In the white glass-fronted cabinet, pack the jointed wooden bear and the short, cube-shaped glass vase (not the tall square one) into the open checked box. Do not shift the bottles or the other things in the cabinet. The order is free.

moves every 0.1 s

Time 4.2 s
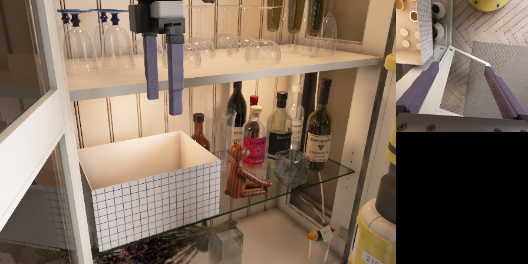C521 R488536373500600500547500412080e536419376

hold
R503501503500503501500
R506502508499507502500
R510503512499511502500
R513504515499515503500
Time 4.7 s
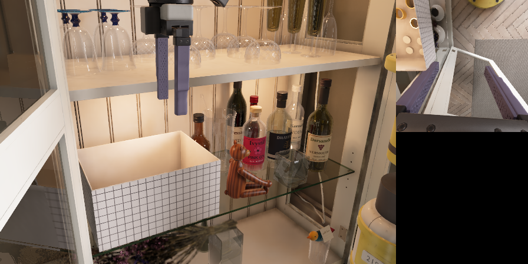C521 R492537377497600499535500406080e538418377

R514505518499517504500
R514505519499517504500
R514505518499516504500
R514505518499516504500
R513505518500516504500
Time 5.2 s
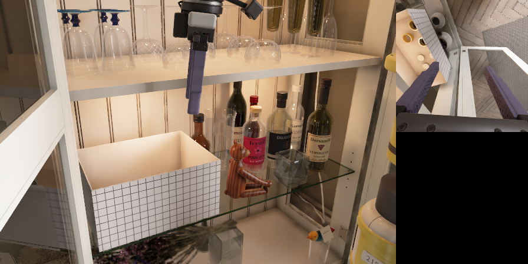C521 R499540387489599499504500400080e543415383

R512504516500515504500
R511503514500512503500
R509503512501510502500
R506502507501507501500
R502501503
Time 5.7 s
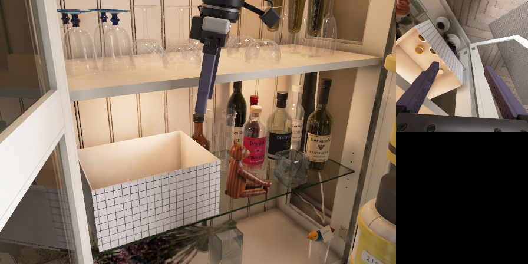C521 R504542393484599503485500401080e546415386

hold
R500500500
hold
R500502502500500502500
R501506505501500506500
R502510509502502510500
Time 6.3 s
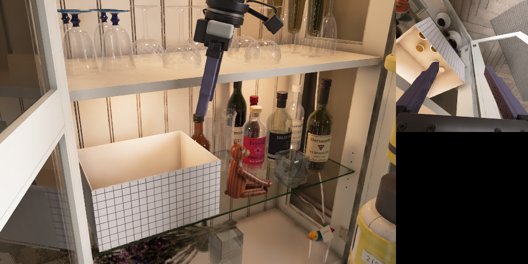C521 R504544395478598504484500401080e546415387

R503514512502504512500
R505517515502506514500
R507519520502508515500
R509520522502511514500
R510521523502513513500
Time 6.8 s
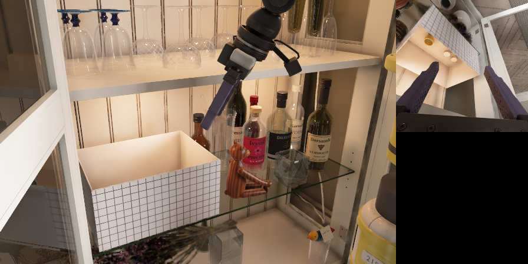C521 R508554405455589513469498405080e544424394

R511520524503514512500
R511519525504515511500
R511519525505515509500
R512518524505516507500
R511517523506517506500
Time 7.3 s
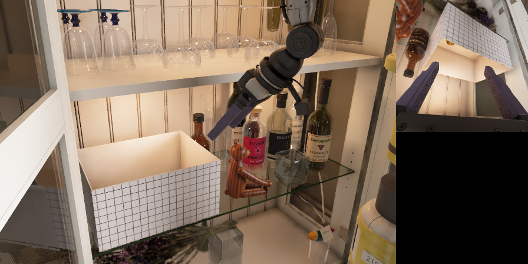C521 R514564417447579531446497416080e538442401

R511516522507517505500
R511516521506517504500
R512516521506517504500
R512516522506517504500
R512516522505517504500
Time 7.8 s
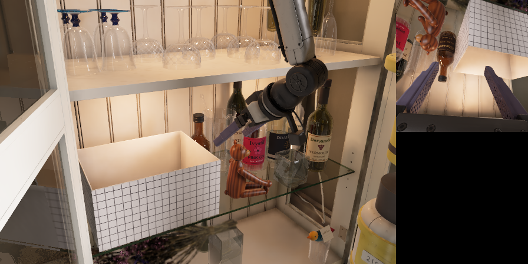C521 R520573429455569556422500438080e532458399

R512517521505517503500
R512517520505517503500
R511515519505517503500
R510514518505517502500
R509513515505515501500
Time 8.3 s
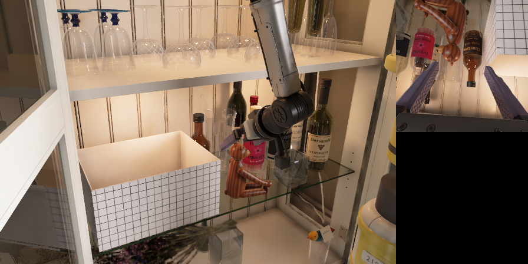C521 R527583441475560576405500469080e528472398

R508512512504513501500
R507510511503512501500
R505508509503510500500
R504507507503508500500
R503505505502506500500
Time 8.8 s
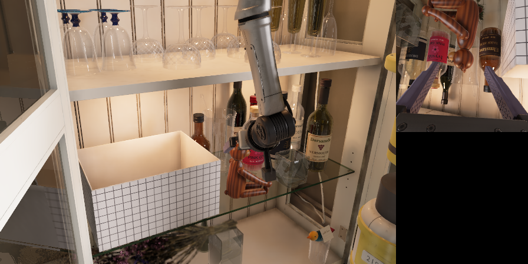C521 R530587446490555583401500488080e525481397

R502503503501504500500
hold
hold
R500501501
R499505507500499500500
R497508513
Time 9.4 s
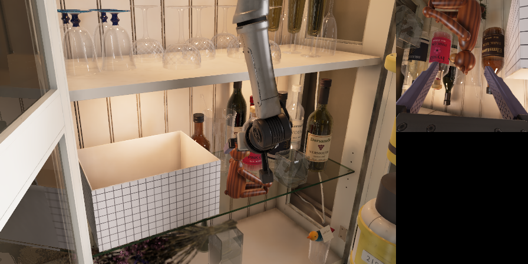C521 R530588447492554583400500491080e525483399

R497511516500499500500
R497513518500499500500
R498512517
R498509514
R498507510
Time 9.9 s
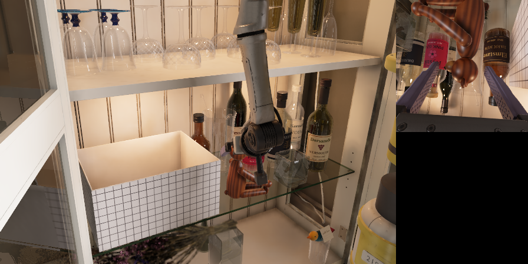C521 R529595457491554583401500489080e527488408

R499505508
hold
hold
hold
R500500500500500500460
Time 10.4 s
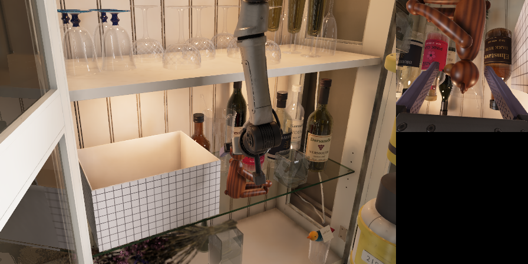C521 R529596459491554583401500489080e528490410

R500500500500500500460
R500500500500500500460
R500500500500500500460
R500500500500500500490
R500500500500500500490
R500499500500500500490
R500496500
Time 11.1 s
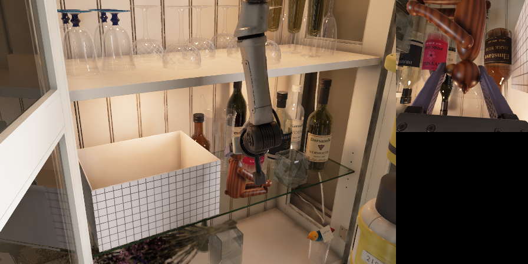C521 R529596459491555583401500489054e528489410

R500491500
R500487500
R500487500
R499489500
R500493500
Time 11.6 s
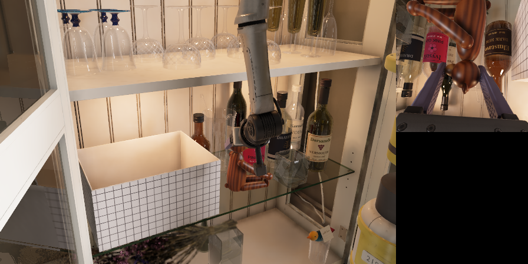C521 R529590459491555583401500489054e528484410

hold
hold
hold
R497492497501497500500
R494483494503495499500
R492475491504493498500
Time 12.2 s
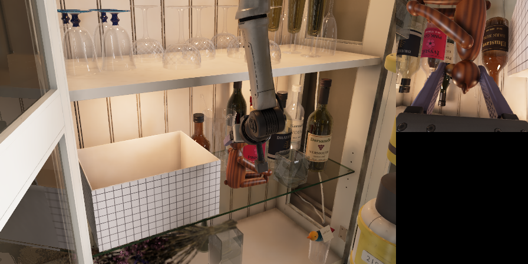C521 R528588458489554584401501486054e528481408

R490469488505491498500
R487462486506490498500
R485457484507489498500
R485458484507488498500
R486463485507489498500
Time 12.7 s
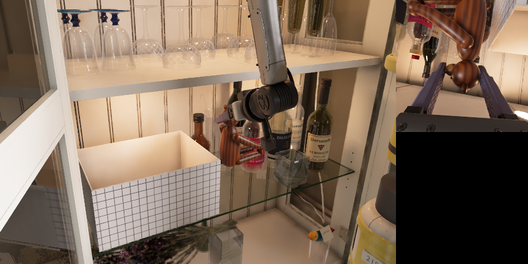C521 R520566450473545585406508466054e528465399

R484469485506490499500
R482475484505490500500
R479482484505491500500
R476489483504491500500
R471495482502490501500
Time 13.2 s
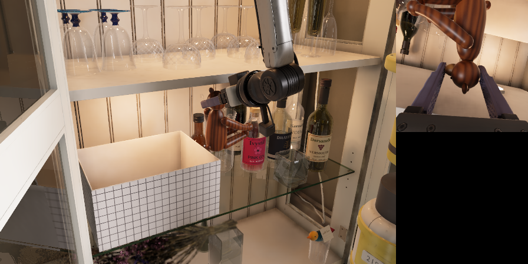C521 R510554441458537583414513450054e528458390

R467500480501490501500
R465504480501490501500
R464506481500490500500
R463509483499489500500
R464512485499490500500
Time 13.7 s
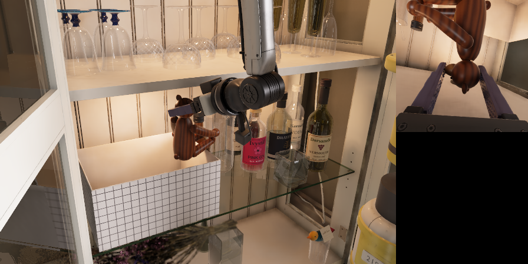C521 R490556430442537573425512435054e525460385

R466516486498490500500
R468519488496490500500
R469521491495491499500
R469521492495491498500
R469522493495491497500
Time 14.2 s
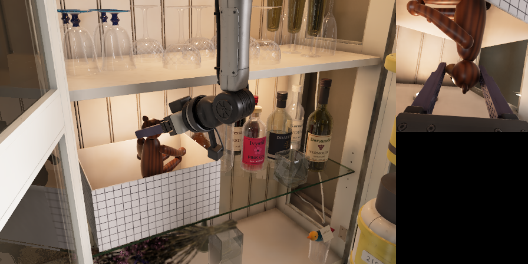C521 R472567424431542558438507422054e522468387

R468523494494491497500
R467525494494491497500
R469527494494491497500
R473526495495492497500
R479524497496494497500
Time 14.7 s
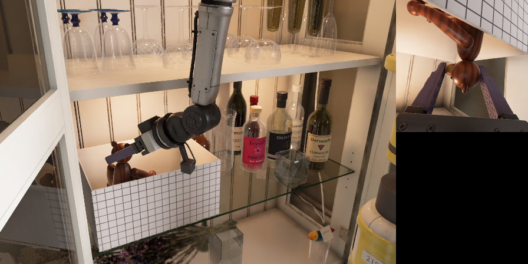C521 R455582421425552541452501412054e518478393

R486522497498496498500
R493519498499498499500
R497514499499499499500
R499509500
R499504500
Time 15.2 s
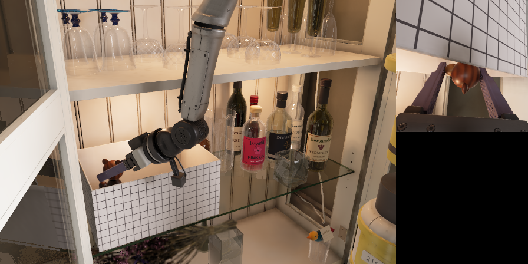C521 R450591420425554537456500410054e517487394

hold
hold
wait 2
Re506502499
Re511504498
Re513504498
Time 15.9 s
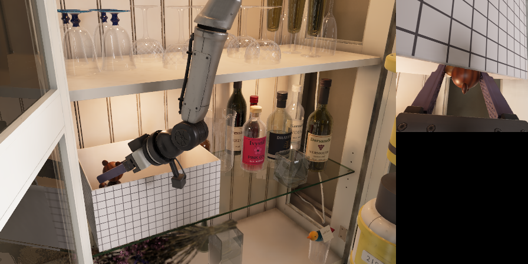C521 R450591420425554537456500410054e519488393

Re513505498
Re513505498
Re514506498
Re514506498
Re512505498
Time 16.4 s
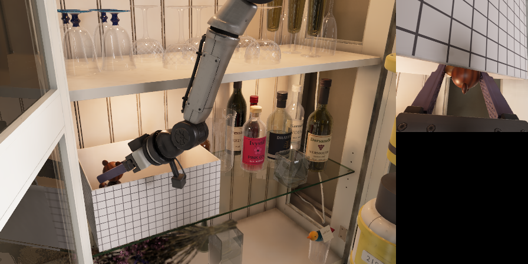C521 R450591420425555537456500410054e527491392

hold
hold
R500500500500500500516
hold
hold
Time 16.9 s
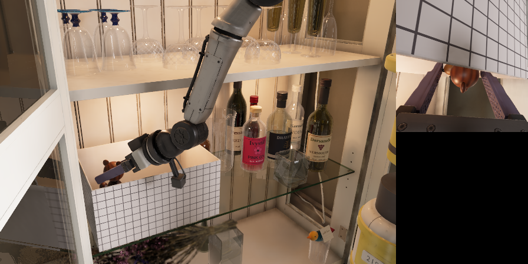C521 R450591420425554537456500410070e528491392

R501501500
hold
R505497498
R510491495500501500500
R514486493500503501500
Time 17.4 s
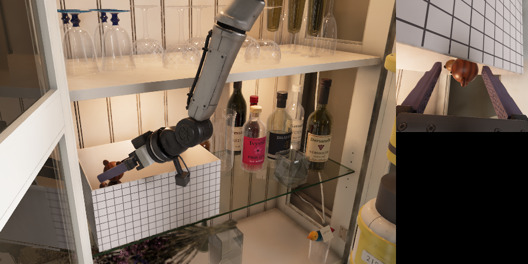C521 R453589419425554538455500411070e529489391

R517484493500505501500
R519483494500507501500
R521483496500510502500
R525486500501512502500
R530491505501514502500
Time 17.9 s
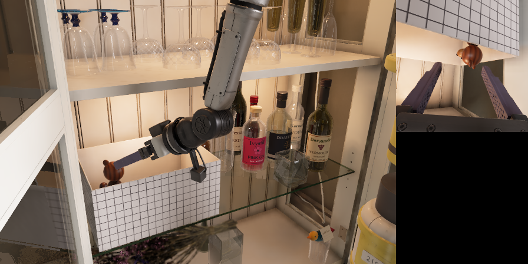C521 R465580417431552551440499420070e532479384

R534495510501516502500
R536497514502517502500
R537499517502518502500
R537500518502518502500
R536500519503518502500
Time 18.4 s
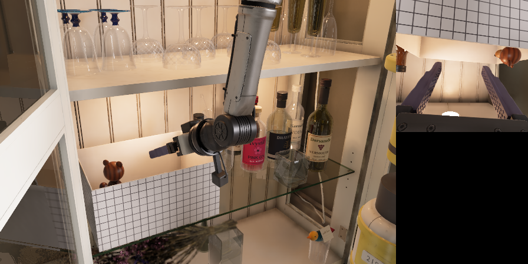C521 R483579425447548570419498441070e533478380

R537501519503518502500
R537501519502518502500
R537501519502519501488
R536501519503519501500e502507503
R537502518503518501483
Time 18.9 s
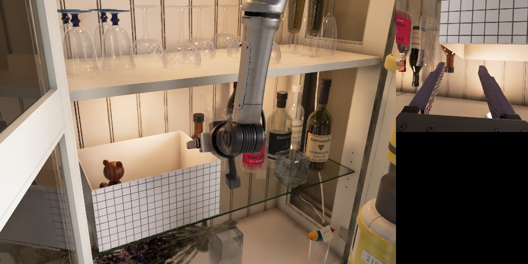C521 R506579436477542588403497476051e534481381

R537503518503518501500
R537503518503518500488
R536505517502518500500
R537507517502518500492
R537510517503518500500
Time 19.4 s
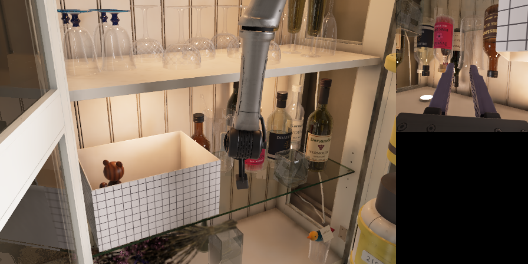C521 R527583446508538592401497510027e533486386

R536511516503518499500
R536512515502518498500
R536513515502517499500
R537513515502517499500
R536513515501518498500
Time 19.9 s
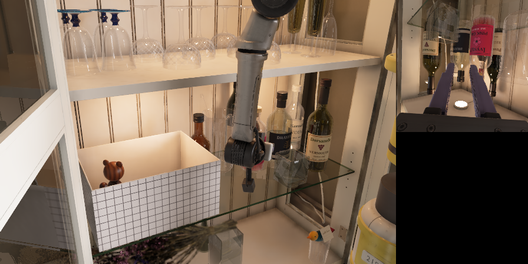C521 R547590454540534585410498543027e533495396

R533513514501517498500
R532512512502516498500e509518521
R528511510501514499500
R524509509501512499500
R521508508501510499500
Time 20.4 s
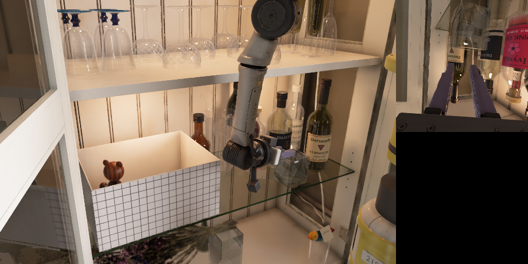C521 R563596460563530572425499566027e536504408

R517507507500508499500
R514505505500507499500
R510504504500505500500
R506502502500503500500
hold
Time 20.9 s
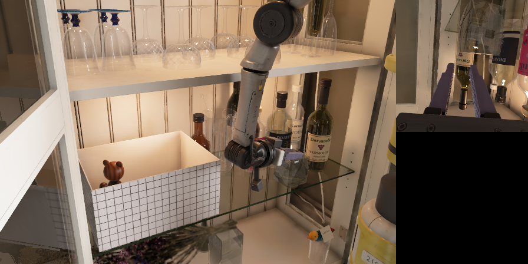C521 R569598463570530565432500573027e539508414

R500500500
hold
R500500500500500500494
R502503503
R505507506
R507510508
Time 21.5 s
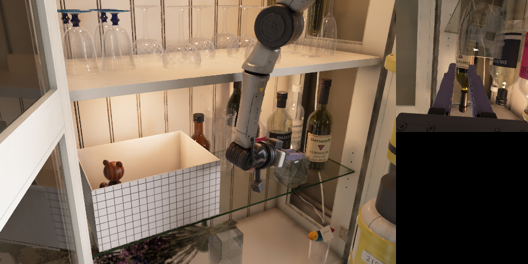C521 R570600464570529565432500573021e539510415

R508511509
R508510508
R506508507
R503505505
R501503502
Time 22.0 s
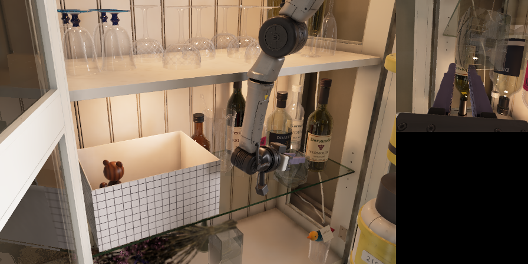C521 R574604468570529565432500573021e543514418

hold
hold
R500500500500499500489
hold
hold
hold
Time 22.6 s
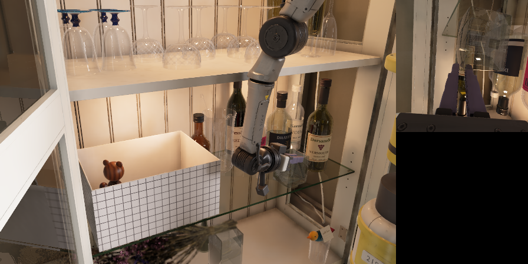C521 R574604468569529566431500573010e543514418

R500501500500500500497
hold
R501500499500500500504
R501500499500501500495
hold
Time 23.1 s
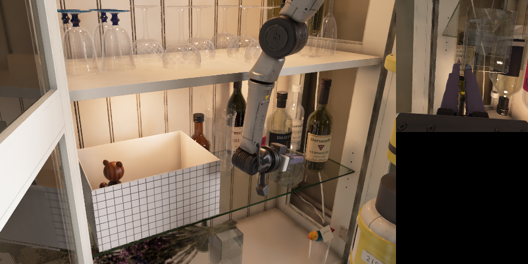C521 R574604468570529565432500573005e543515418

hold
hold
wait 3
R497500498500496500500
R494500496500492500500
R490500494500489500500
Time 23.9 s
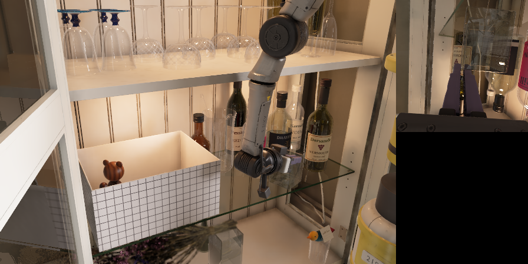C521 R572604467564529571426500567005e542514416

R487500492500486500500
R484500490500484500500
R482500489500484500500
R480500490500484500500
R479500490500485500500e501501481
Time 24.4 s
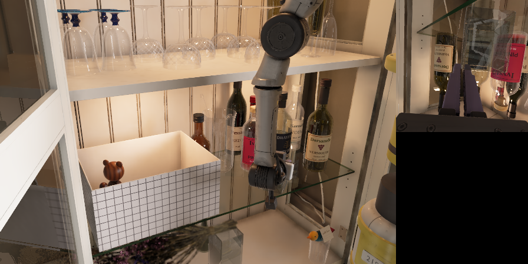C521 R562604461540530587409500542005e541513406

R479500491500487499500
R479500491500489500500
R480500492500491500500
R482500493500493500500
R485500494501496500500
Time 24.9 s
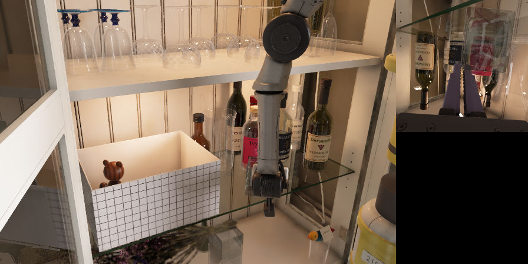C521 R552604457524529592403500525005e540513399

R489500496501498500500
R494500498500499500500
hold
hold
hold
R500500500500500500517
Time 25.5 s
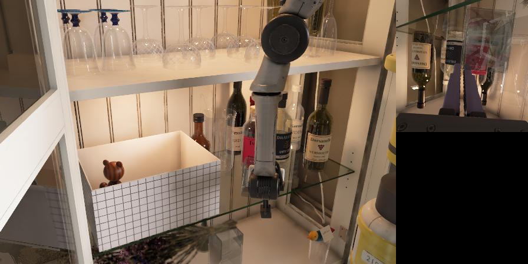C521 R549604456523529593403500524005e538513397

hold
hold
hold
R501501501498500501500
R502501504493500502500
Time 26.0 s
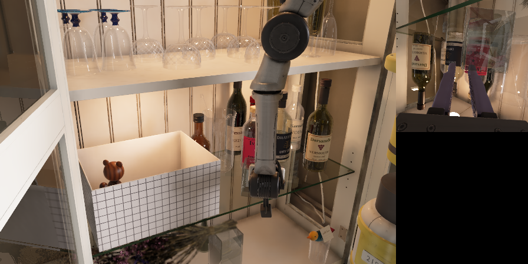C521 R550605456523532592403500524022e539512397

R501502507488500503500
R501505508485500503500
R502509508484500504500
R503512508483500504500
R502512507484500504500
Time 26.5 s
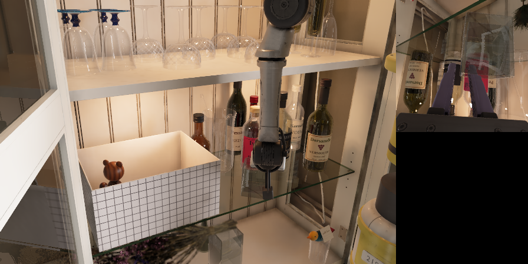C521 R550608460520556580403500524022e542500408

R502510506487500503500
R501507504491500502500
hold
hold
hold
R500500500500500500478
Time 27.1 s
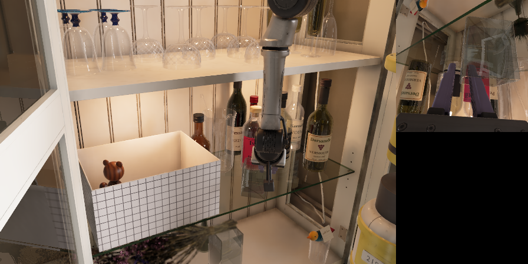C521 R551611462518568572403500524022e545496414

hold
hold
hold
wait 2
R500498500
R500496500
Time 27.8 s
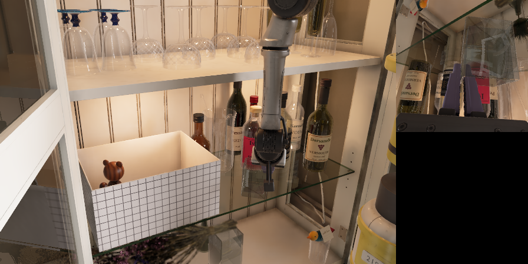C521 R551611462518568571403500524005e545496414

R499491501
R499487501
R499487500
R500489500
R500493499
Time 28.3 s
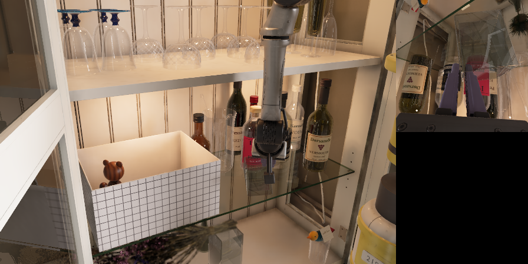C521 R551606462518568571403501524012e545491414

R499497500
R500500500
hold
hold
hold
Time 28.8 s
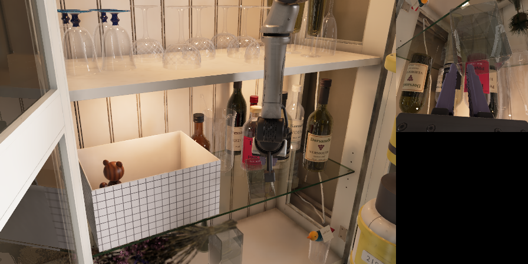C521 R551605462518568571403500524015e545490414

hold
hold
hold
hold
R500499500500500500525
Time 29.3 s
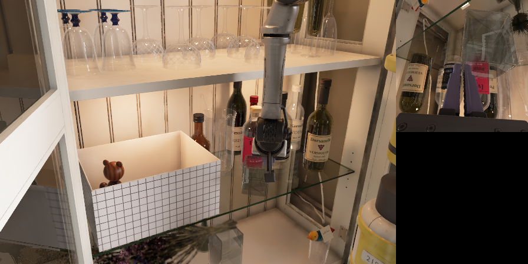C521 R551605462518568571403501524005e545490414

R500499500
hold
hold
hold
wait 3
R500504501
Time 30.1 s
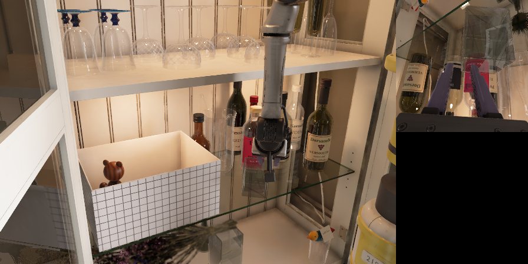C521 R551605462518568571403500524030e545490414

R500509502
R500512502
R499511503500499500500
R499509503
R500507502
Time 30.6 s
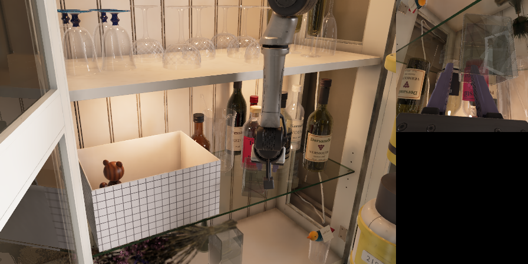C521 R551611464517568572403500523030e545495415

hold
hold
R499500500500500500470
hold
hold
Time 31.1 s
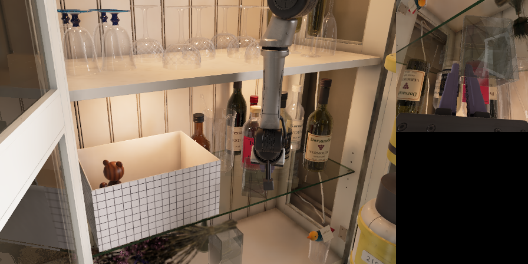C521 R551612464517568572403501523005e545496415

hold
R500499500
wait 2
R500497500
R500493500
R499489500
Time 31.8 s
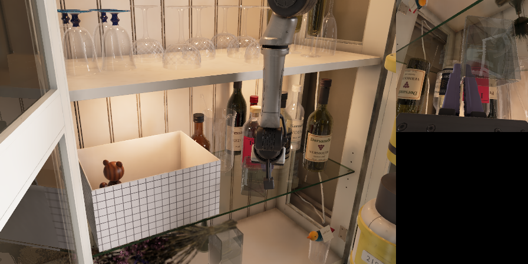C521 R551610464518568571403501523005e545495415

R500487500
R500487500
R500490500e504492497
hold
hold
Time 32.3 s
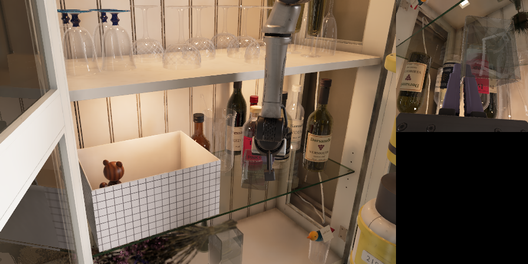C521 R551605464518568571403501523005e546490415

R499499500
hold
R500499500500500501500
hold
R498495498501499501500
R494488496502498501500e493491497
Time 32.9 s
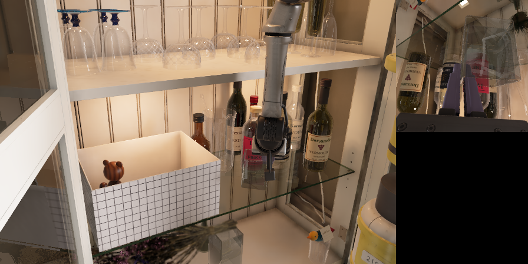C521 R550604463517567572403500523005e546490414

R491480494503497501500e490484495
R488472493504497502500
R484465490505496502500
R481459488506494502500e490469482
R478456487507493503500
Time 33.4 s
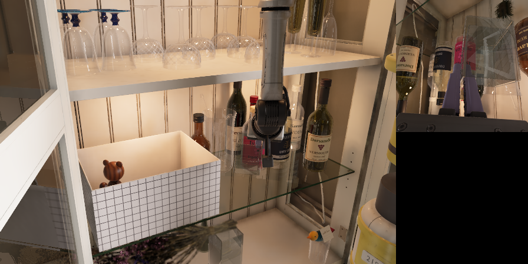C521 R543588458509562578401496514005e541476408

R477456486507493503500
R477462485506493503500
R475469486506493503500
R473477486505493502500
R470484485504493502500
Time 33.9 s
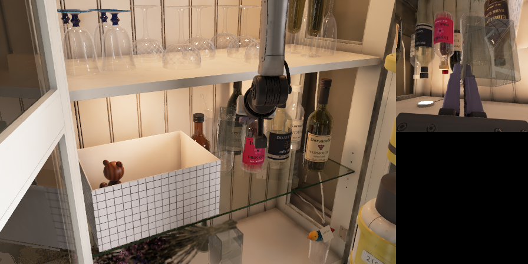C521 R529569450494553585400490500005e539463396

R467490485503492502500
R464495486503492501500
R464500489501492500500
R466505492499492500500
R469510496498492499500
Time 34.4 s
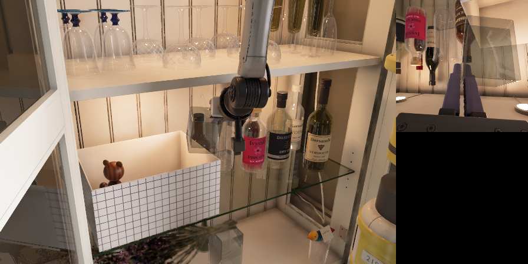C521 R510568444482551584402490485005e534464389

R470516500497492498500
R471524504495492496500
R470531506494491495500
R472535507494490495500
R476537508494491495500
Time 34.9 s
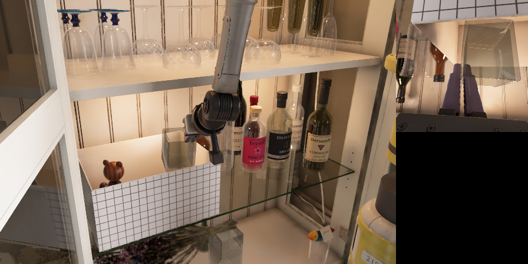C521 R495580446474558577404495471005e529474395

R481536507494493495500
R485532506495494496500
R489527504497495498500
R493523502498497499500
R497517501
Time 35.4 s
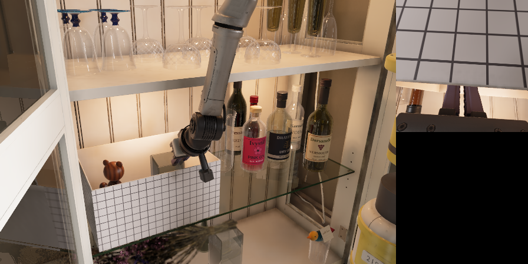C521 R486600449470567568408500460005e526488400

R499512500499499500500
R499506500
R500502500
hold
hold
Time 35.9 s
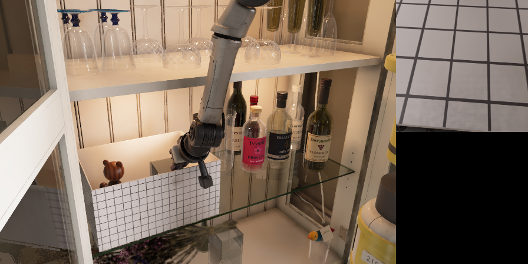C521 R486603449470567568409500459005e526491401

R500500500500500500512
hold
hold
hold
R501500498
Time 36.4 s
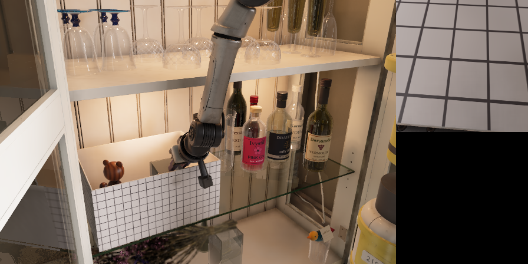C521 R486603449470567568409500459017e526491401

R503495494
R505489489
R507484485
R508481483499499500500
R508477481499498499500
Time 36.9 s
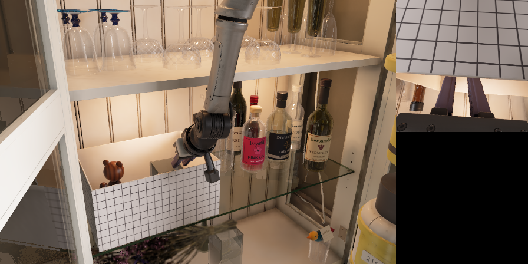C521 R489597443469568567409500459017e526484397

R508474480500496499500e509472487
R509471477500494500500
R511471473500492500540
R513475469500492500540
R514480468500492500540
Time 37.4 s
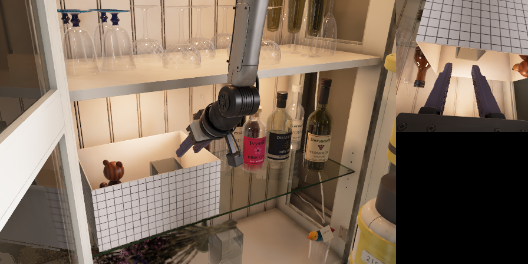C521 R495580427461568562416500446041e532467388

R512483471500493500540
R510486475500494500532
R509490479501495500500
R507492484501496500500
R504496492500498500500
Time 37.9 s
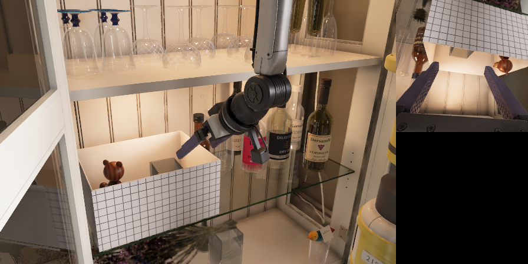C521 R500574415455567558421500438080e537459379

hold
R499500500
hold
hold
hold
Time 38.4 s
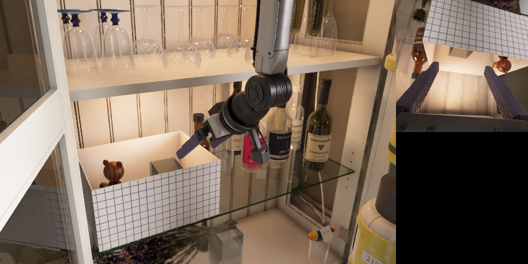C521 R500574415455568558421500438080e537459379

hold
hold
hold
hold
hold
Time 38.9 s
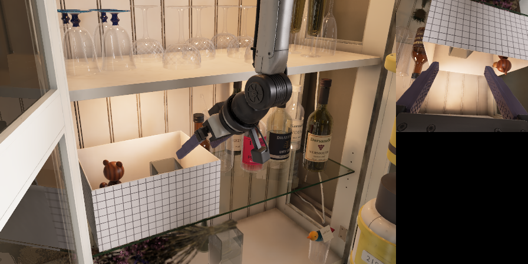C521 R500574415455568558421500438080e537459379

done
